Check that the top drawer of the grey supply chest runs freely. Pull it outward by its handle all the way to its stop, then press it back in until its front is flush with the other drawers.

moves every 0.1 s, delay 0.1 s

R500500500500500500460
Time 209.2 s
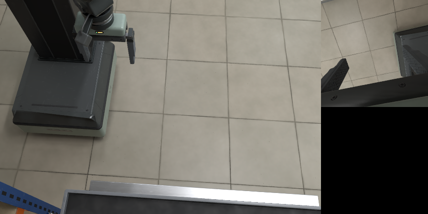C565 R466674368500600500400500507110e448607384

R499500497499499501460
R498500493497497503460
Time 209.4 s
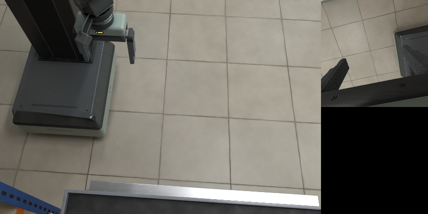C565 R466674368500600500400500507110e448607384

R498499488495494506460
R497498483493492508486
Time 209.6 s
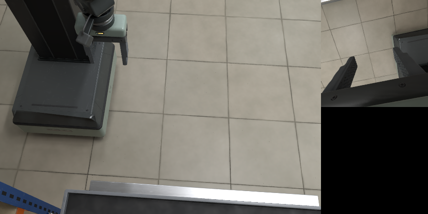C565 R465674366497600498400497504070e449607384

R497496479491491510500
R498494476490490511500
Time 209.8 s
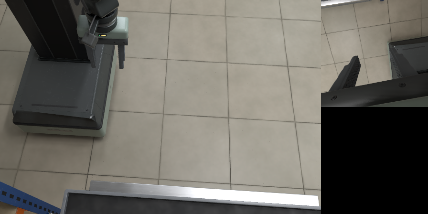C565 R465674362491599492400491498060e452607384

R499492474489489512500
R500490473489489512500
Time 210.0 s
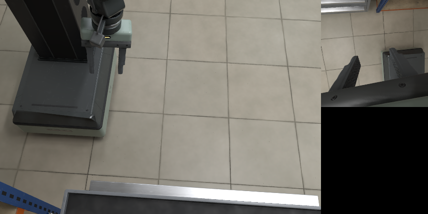C565 R464672356483597484402482491060e456607384

R502487473489489511500
R504485473489489511500
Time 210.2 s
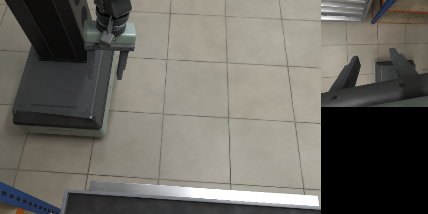C565 R464670351477594475405472485060e460607383

R505484473489489512500
R507482472489489512500
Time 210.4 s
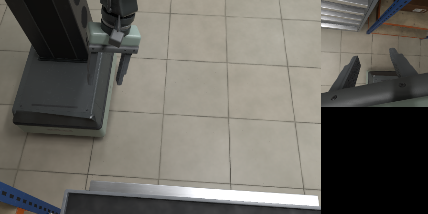C565 R465667345471589466409463480060e464607383

R510480472489489511500
R511478473489489511500
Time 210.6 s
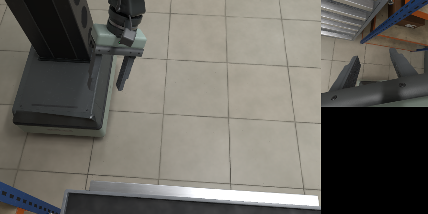C565 R467663339467584456415453476060e468607383

R513477474489489512500
R516476475489489512500
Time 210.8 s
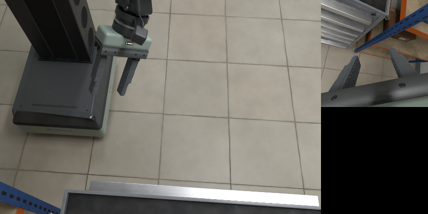C565 R468660334465579450419447474060e472607383

R518475475489489511500
R519473476489489511500
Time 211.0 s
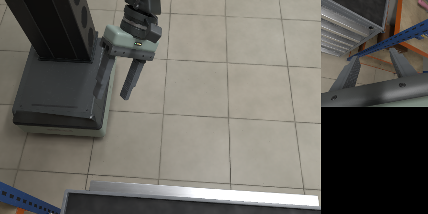C565 R473654328462570439429436471060e477607382

R521472477489489512500
R524471478489489512500
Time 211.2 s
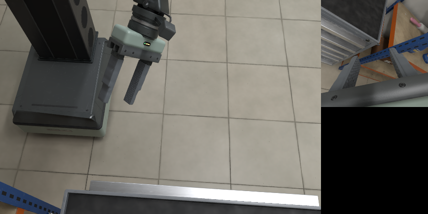C565 R477648322462561431437428471060e481607382

R526470479489488512500
R528470480489488511500
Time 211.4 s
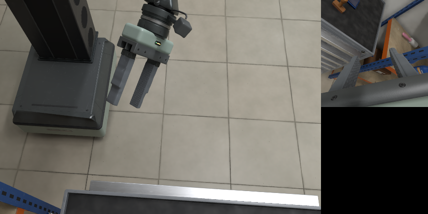C565 R482642317462552424446420472060e485607382

R530470482489489511500
R532469484489489511500
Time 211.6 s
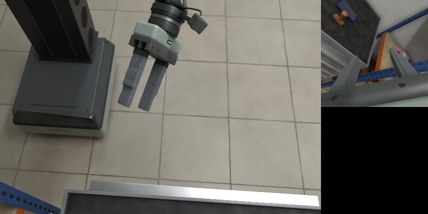C565 R488636313465543417456414474060e489607382

R534468486488488511500
R535469487489488511500
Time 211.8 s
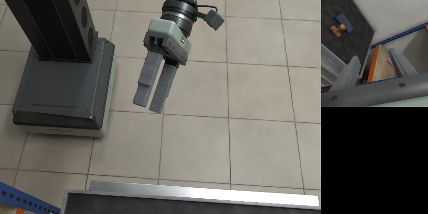C565 R495630310469534411465409478060e494607382

R538469489489489512500
R541469491489489512500
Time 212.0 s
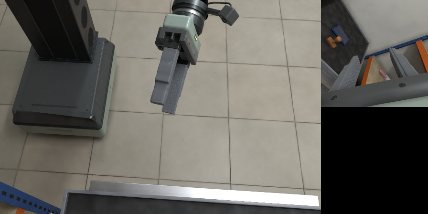C565 R503624307474525407475405482060e498607382

R539471493489489511500
R536474495490490509500
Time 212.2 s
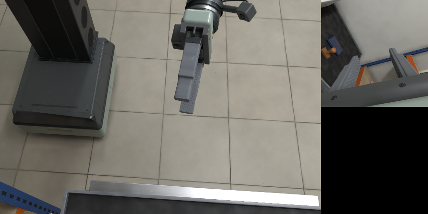C565 R512617305479515403485402488060e503607382

R532478496492491508500
R527482498493493507500
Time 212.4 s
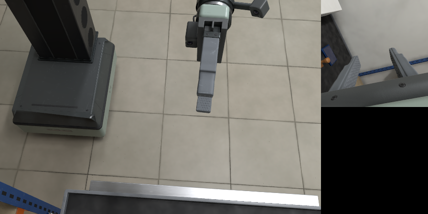C565 R519612304485508401492401493060e506607382

R520487499495494505500
R514491500496496503500
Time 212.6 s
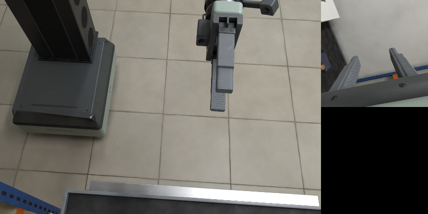C565 R524609303490503401497400497060e509607382

R507494500497498502500
R503497500
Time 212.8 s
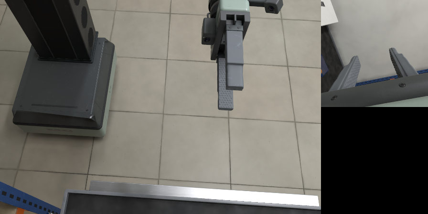C565 R527608303492501400499400499060e510607382

hold
hold
hold
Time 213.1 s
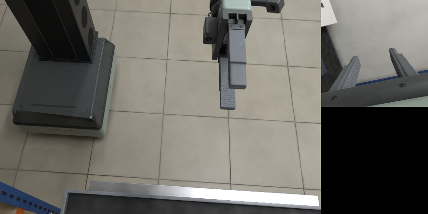C565 R527607303492500400500400500060e511607382

R499501500
R500504500
R500507500
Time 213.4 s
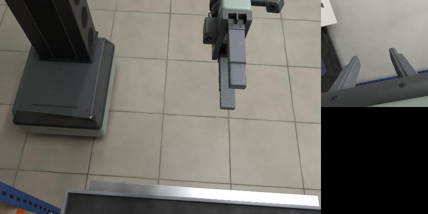C565 R527607303492500400500400500060e510607382

R500510500e499509500
R500513500e499513500
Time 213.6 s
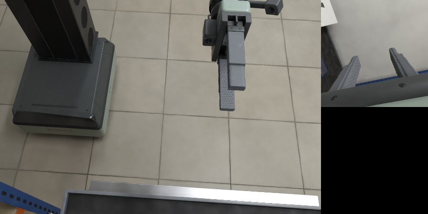C565 R527609303492500400500400500060e510609382

R500517500e499516500
R500520500e499520500
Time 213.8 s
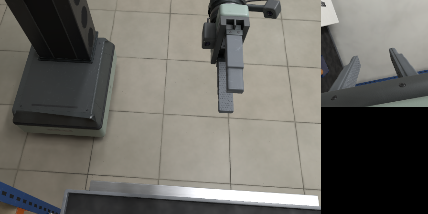C565 R527611303492500400500400500060e510612382

R500523500e499521500
R500526500e499522500
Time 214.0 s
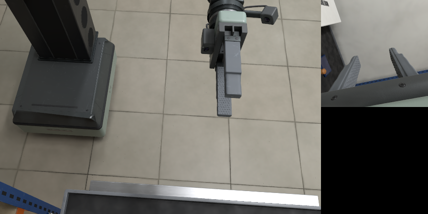C565 R527614303492500400500400500060e510616382

R500529500e499522500
R500529500e499522500
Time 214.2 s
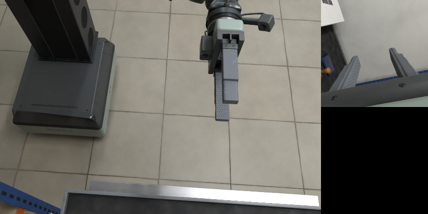C565 R527621303492500400500400500060e510621382

R500527500e499522500
R500524500e499522500
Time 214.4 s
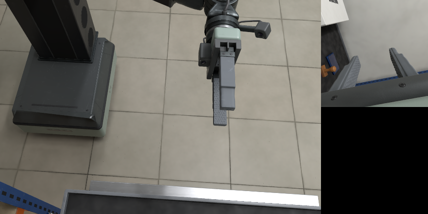C565 R527627303492502400500400498060e510626382

R500525500e499522500
R500525500e499522500
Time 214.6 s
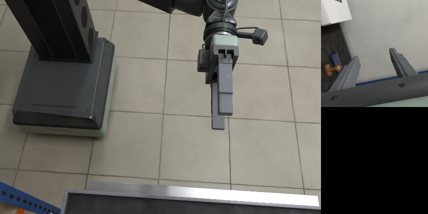C565 R527632303492501400500400499060e510631382

R500524500e499522500
R500524500e499522500
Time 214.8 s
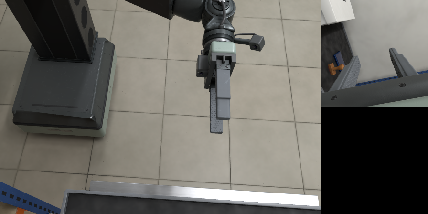C565 R527637303492502400500400498060e510636382

R500524500e499522500
R500525500e499522500
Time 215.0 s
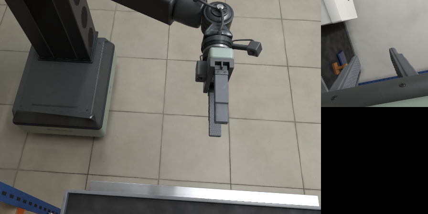C565 R527642303492501400500400499060e510641382

R499525500e499522500
R500525500e499522500
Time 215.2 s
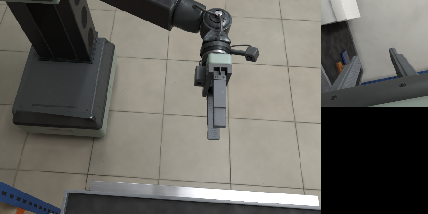C565 R527647303492501400500400499060e510646382

R500526500e499522500
R500524500e499522500
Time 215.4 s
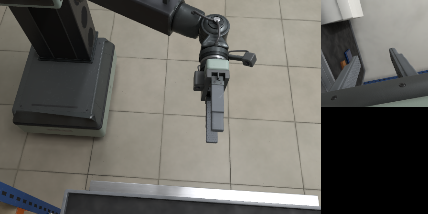C565 R527652303492501400500400499060e510651382

R500524500e499522500
R500525500e499522500
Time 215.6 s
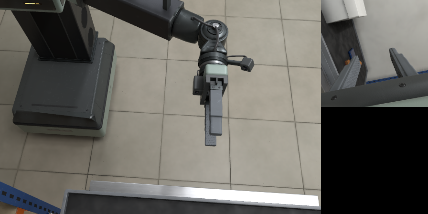C565 R527656303492502400500400498060e510656382

R500525500e499522500
R500525500e499522500
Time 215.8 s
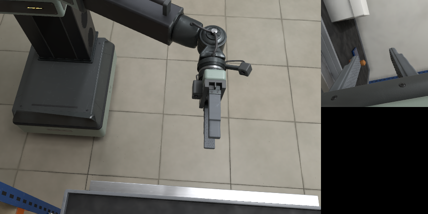C565 R527662303492501400500400499060e510661382

R500525500e499522500
R500525500e499522500
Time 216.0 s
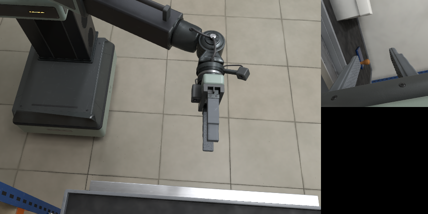C565 R527667303492501400500400499060e510666382

R500524500e499522500
R500525500e499522500
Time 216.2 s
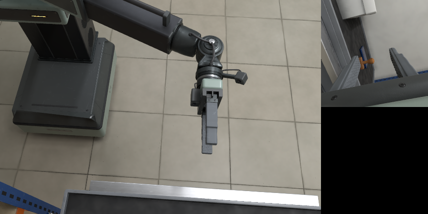C565 R527672303492501400500400499060e510671382

R500524500e499522500
R500525500e499522500
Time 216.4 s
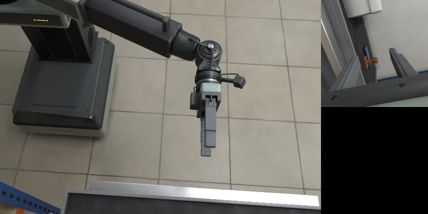C565 R527677303492501400500400499060e510676382

R500525500e499522500
R500525500e499522500
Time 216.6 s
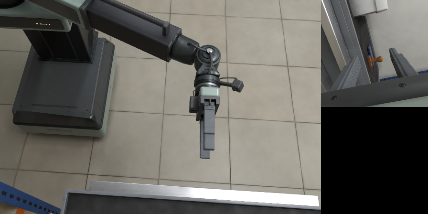C565 R527682303492501400500400499060e510681382

R500525500e499522500
R500524500e499522500
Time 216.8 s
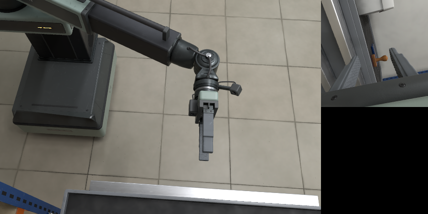C565 R527687303492501400500400499060e510686382

R500525500e499522500
R500525500e499522500
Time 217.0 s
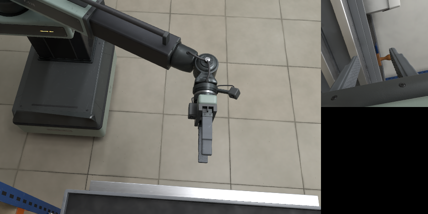C565 R527692303492501400500400499060e510691382

R500523500e499522500
R500519500e499522500
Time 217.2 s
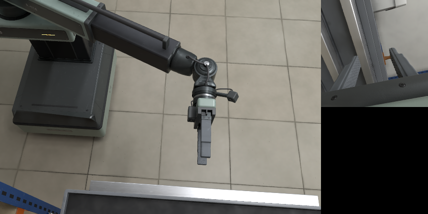C565 R527697303492501400500400499060e510696382

R500515500e499518500
R500512500e499512500
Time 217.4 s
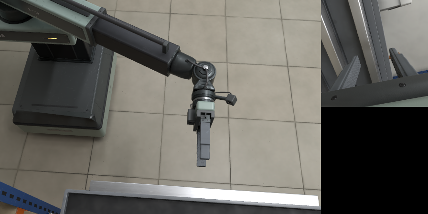C565 R527701303492500400500400500060e510701382

R499507500e499507500
hold
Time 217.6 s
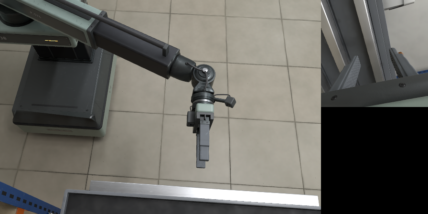C565 R527704303492500400500400500060e510704382

R500501500
hold
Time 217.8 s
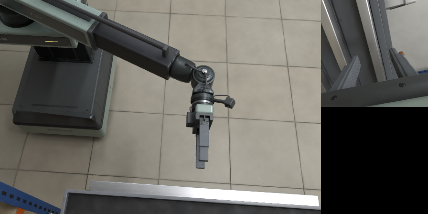C565 R527705303492500400500400500060e510705382

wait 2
R499501492
R499501482500499500500
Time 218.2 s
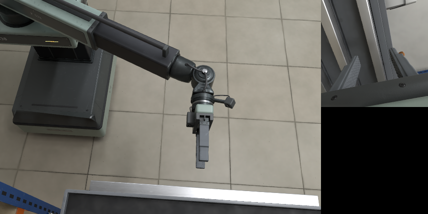C565 R527705303492500400500400500060e510705382

R499501473501499500500
R498501469
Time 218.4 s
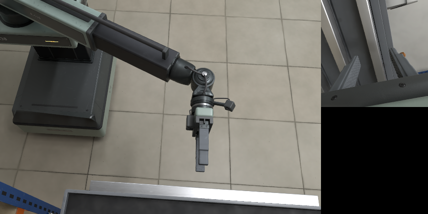C565 R527705299493500400500400500060e510705378

R498501469
R498501473
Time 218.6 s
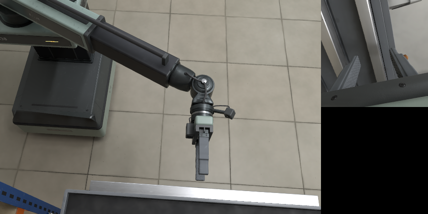C565 R526705293493501400500400499060e510705372

R499500479
R499500484
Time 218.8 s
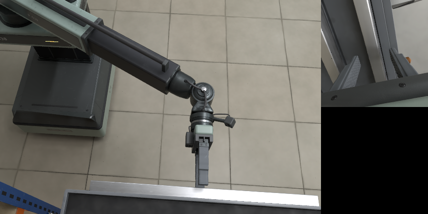C565 R526705288493501400500400499060e510705367

R499500489
R499500493
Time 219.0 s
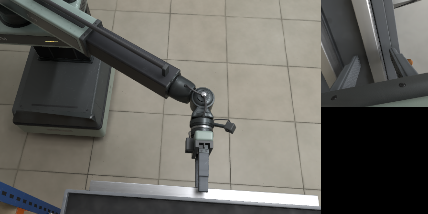C565 R526705284493501400500400499060e510705364

R500499497
hold
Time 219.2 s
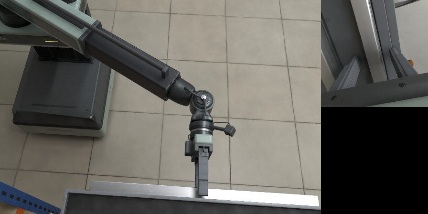C565 R525705281493501400500400499060e509705362

R500500500
hold
R500500500500500500460
R500500500500500500460
R500500500500500500460
hold
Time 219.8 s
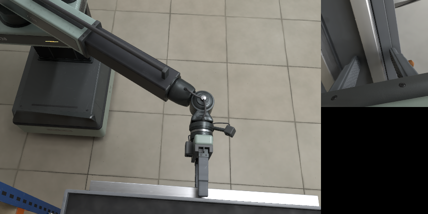C565 R525705281493501400500400499060e509705362

hold
R500500500500500500460
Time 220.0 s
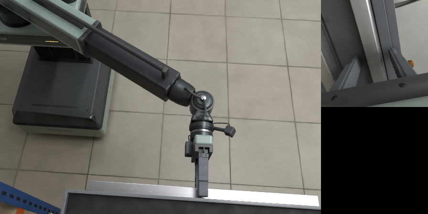C565 R525705281493501400500400499043e509705362

R500500500500500500490
R500500500500500500490
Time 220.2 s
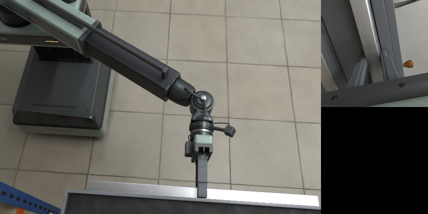C565 R525705281493501400500400499024e509705362

R500500501500500500490
R500500504
R501500508
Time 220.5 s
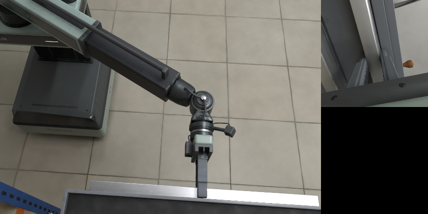C565 R525705281493500400500400500024e509705362

R501500513
R501500520
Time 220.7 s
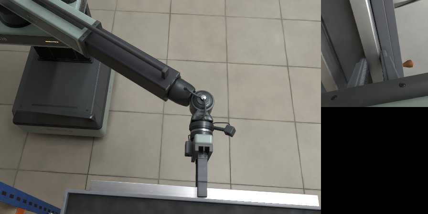C565 R526705282493500400500400500024e509705362

R502500529
R502500537
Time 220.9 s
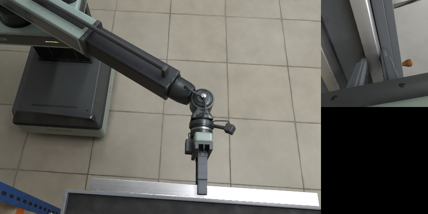C565 R526705284493500400500400500024e509705364

R503500542
R503500544
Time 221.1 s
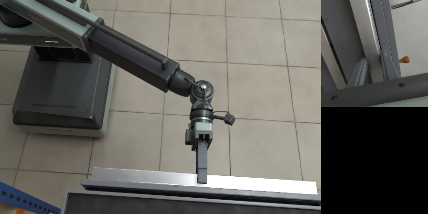C565 R526705292493500400500400500024e509705370

R503500549
R503500554
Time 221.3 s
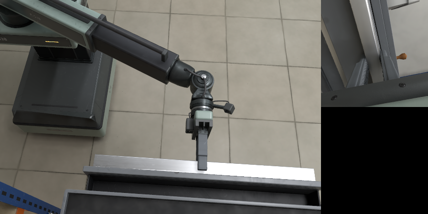C565 R527705301493500400500400500024e510705378

R503500555
R504500555
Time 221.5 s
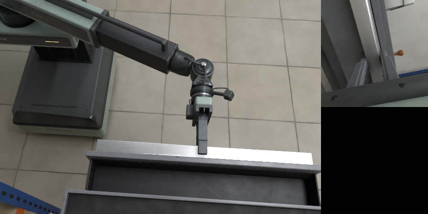C565 R527705309493500400500400500024e510705387

R504500554
R504500555
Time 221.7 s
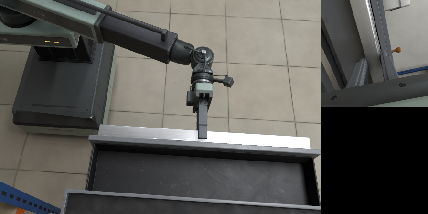C565 R528705323493500400500400500024e510705397

R504500555
R504500554
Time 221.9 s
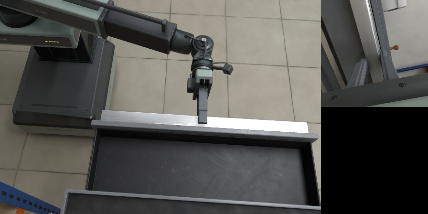C565 R529705334493500400500400500024e510705407

R504500554
R504500554
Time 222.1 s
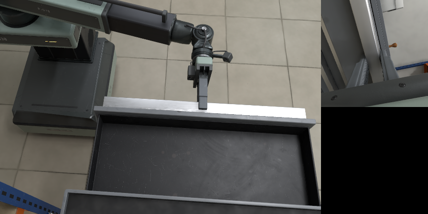C565 R530705342493500400500400500024e510705417

R504500549
R503500542
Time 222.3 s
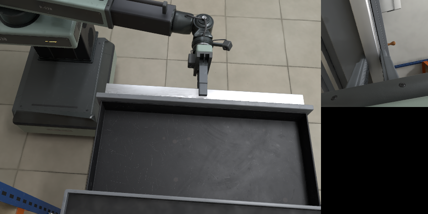C565 R531705356493500400500400500024e511705426

R503500533
R503500527
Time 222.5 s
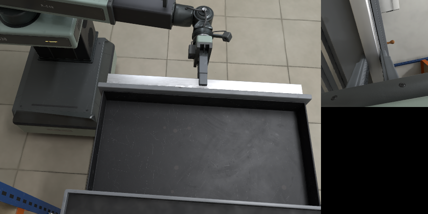C565 R531705364493500400500400500024e511705434

R502500518
R502500513
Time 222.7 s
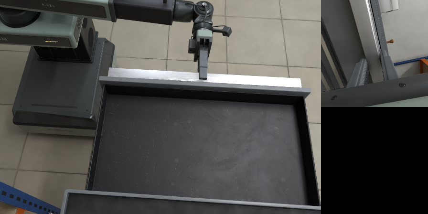C565 R532705368493500400500400500024e512705438

R502500507
hold
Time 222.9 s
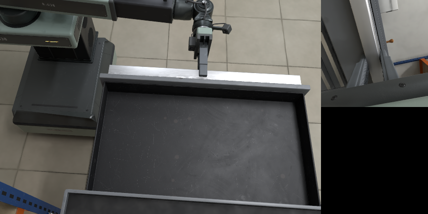C565 R532705370493500400500400500024e512705440

hold
R501500503
R502500505
R502500507
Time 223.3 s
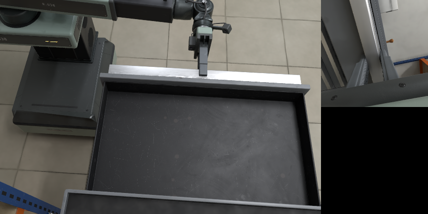C565 R532705370493500400500400500024e512705441

R502500509
R502500509
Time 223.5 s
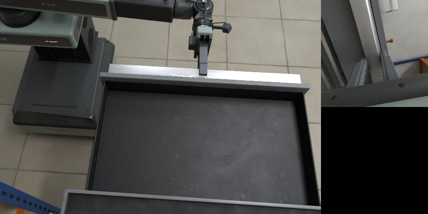C565 R532705371493500400500400500024e512705441

R502500509
R502500508
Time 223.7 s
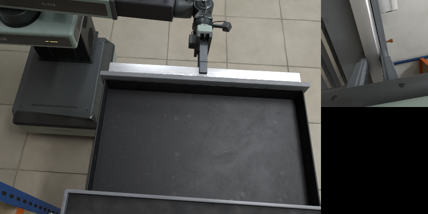C565 R532705373493500400500400500024e512705443

R502500509
R502500509
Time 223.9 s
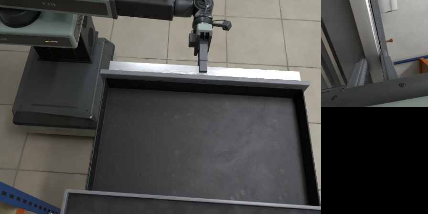C565 R532705374493500400500400500024e512705444

R502500508
R502500510
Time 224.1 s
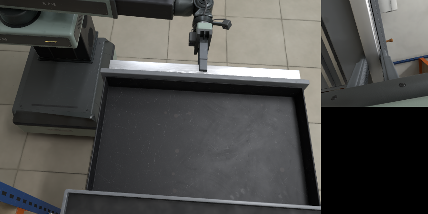C565 R532705375493500400500400500024e512705444

R500499501500500500500
hold
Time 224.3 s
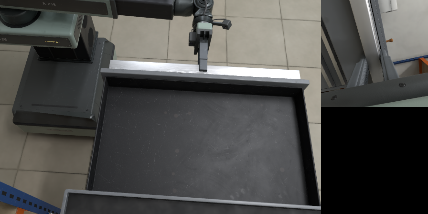C565 R532705375493500400500400500024e512705445

hold
hold
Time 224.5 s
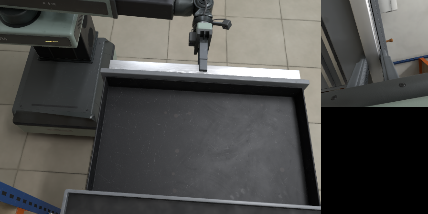C565 R532705375493500400500400500024e512705444

hold
hold
R501500494
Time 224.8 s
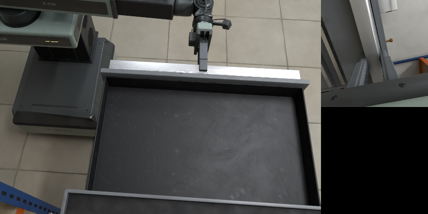C565 R532705375493500400500400500024e512705444

R501500485
R500500471
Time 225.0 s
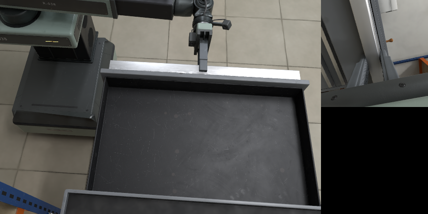C565 R532705373493500400500400500024e512705444

R499500462
R499500455
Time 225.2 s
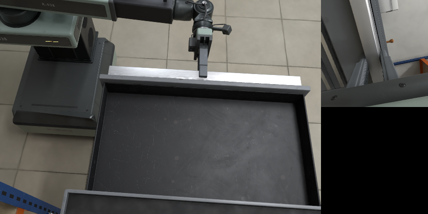C565 R532705367493501400500400499024e512705440

R499500451
R499500448
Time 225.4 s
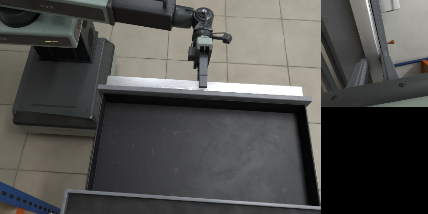C565 R531705358493501400500400499024e511705432

R498500447
R498500448
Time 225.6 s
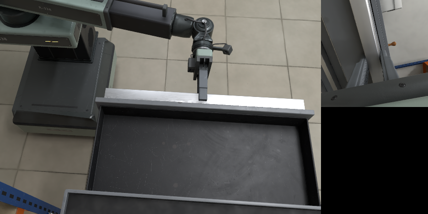C565 R530705350493501400500400499024e511705423

R498500448
R498500448
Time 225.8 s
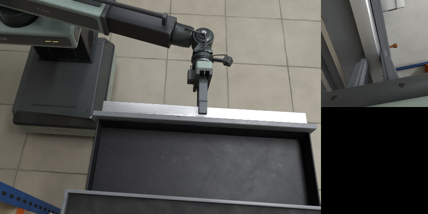C565 R529705339493501400500400499024e510705413

R498500448
R498500448
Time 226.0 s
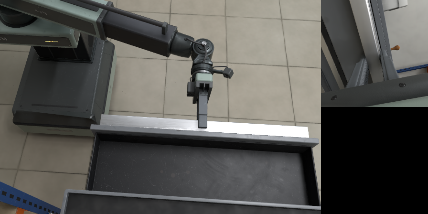C565 R529705325493501400500400499024e510705404

R498500448
R498500449
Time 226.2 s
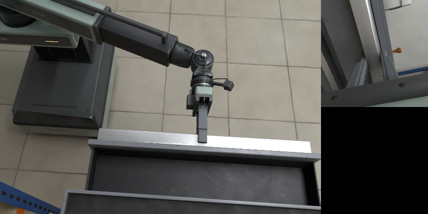C565 R528705315493501400500400499024e510705394

R498500450
R498500454
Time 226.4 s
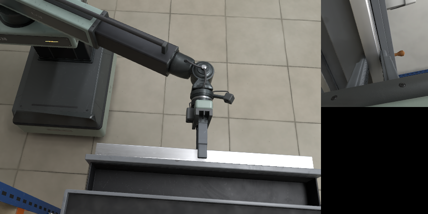C565 R527705304493501400500400499024e510705385

R499500459
R499500467
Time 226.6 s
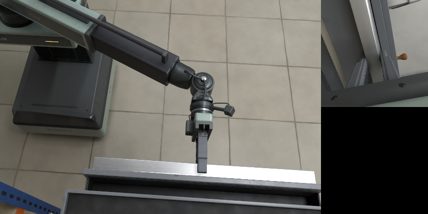C565 R526705295493501400500400500024e510705376

R499500474
R500500480
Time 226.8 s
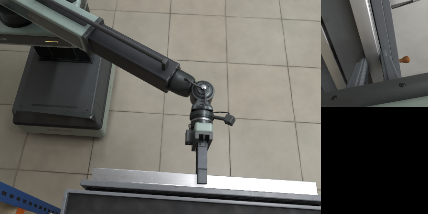C565 R526705288493501400500400500024e510705370

R500500485
R500500489
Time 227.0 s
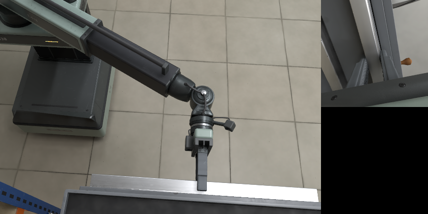C565 R526705284493500400500400500024e509705366

R500500493
R501500497
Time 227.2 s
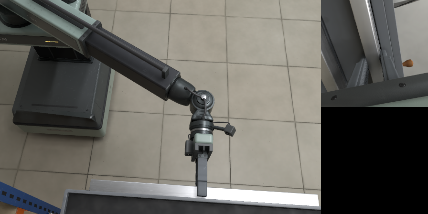C565 R525705281493500400500400500024e509705363

R501500498
hold
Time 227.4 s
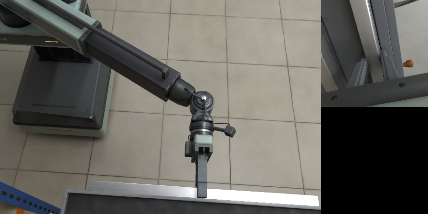C565 R525705281493500400500400500024e509705362

hold
R500499500
hold
hold
hold
R499499501
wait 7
R499499501500500500540
R499499501500500500540
R499499501500500500540
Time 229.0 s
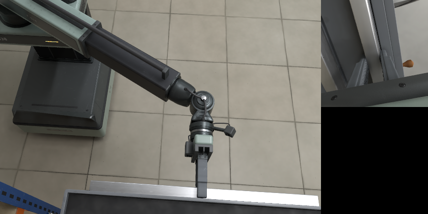C565 R525705281493500400500400500024e509705362

R500500501500500500540
R501501500500500500515
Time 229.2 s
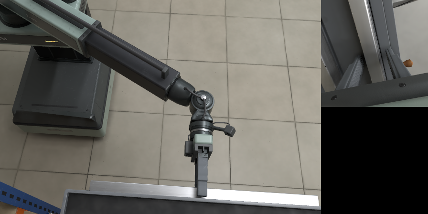C565 R525705281493500400500400500062e509705362

R500500500
hold
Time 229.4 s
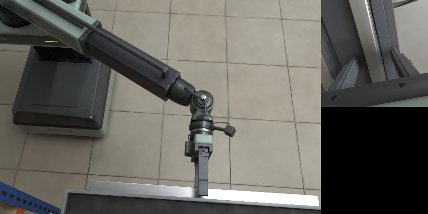C565 R525705281493500400500400500071e509705362

hold
hold
R501501505501500500500
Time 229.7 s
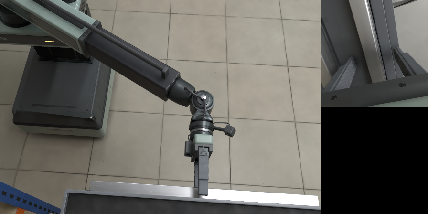C565 R525705281493500400500400500077e509705362

R502502512
R502501524
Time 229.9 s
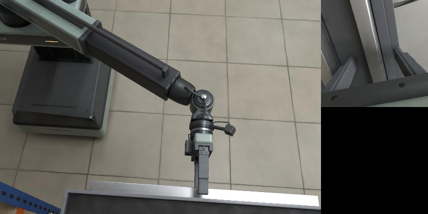C565 R526705283493501400500400499077e510705363

R502500533
R502499541
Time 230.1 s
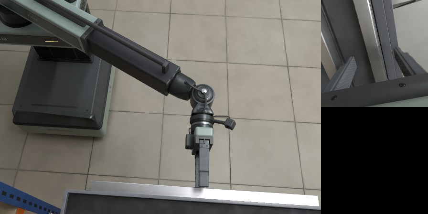C565 R526705289493501400500400499077e510705367

R502500543
R502500540
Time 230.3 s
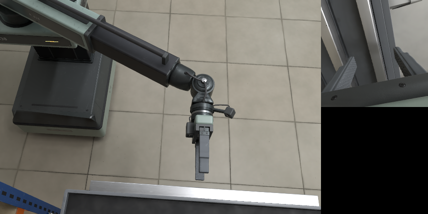C565 R527705295493501400500400499077e510705375

R502500534
R502500526
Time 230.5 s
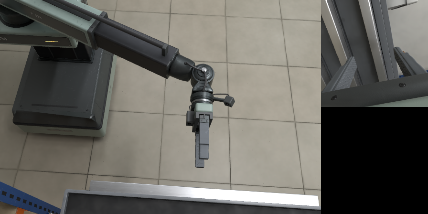C565 R527705306493501400500400499077e510705383

R501499518
R500500508
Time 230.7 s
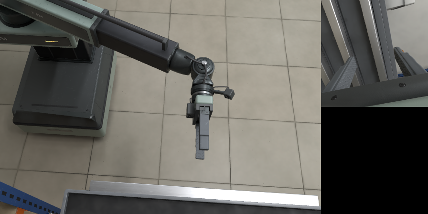C565 R528705311493501400500400499077e510705388

R500500502
R500500500
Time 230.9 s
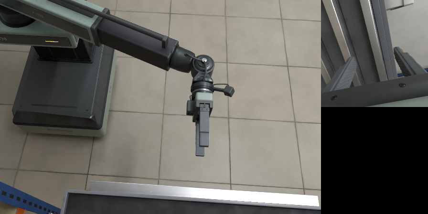C565 R528705313493501400500400499077e510705390

hold
hold
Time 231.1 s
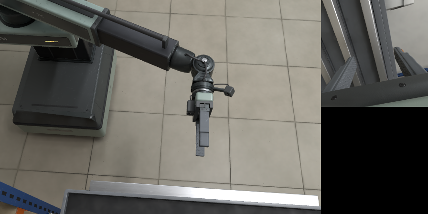C565 R528705313493501400500400499077e510705390

hold
hold
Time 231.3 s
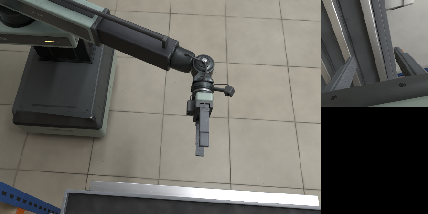C565 R528705313493501400500400499077e510705390

hold
hold
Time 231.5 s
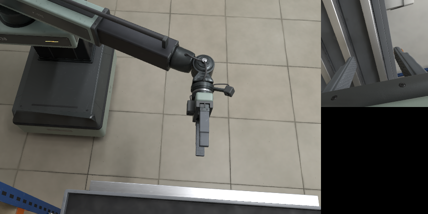C565 R528705313493501400500400499077e510705390

done
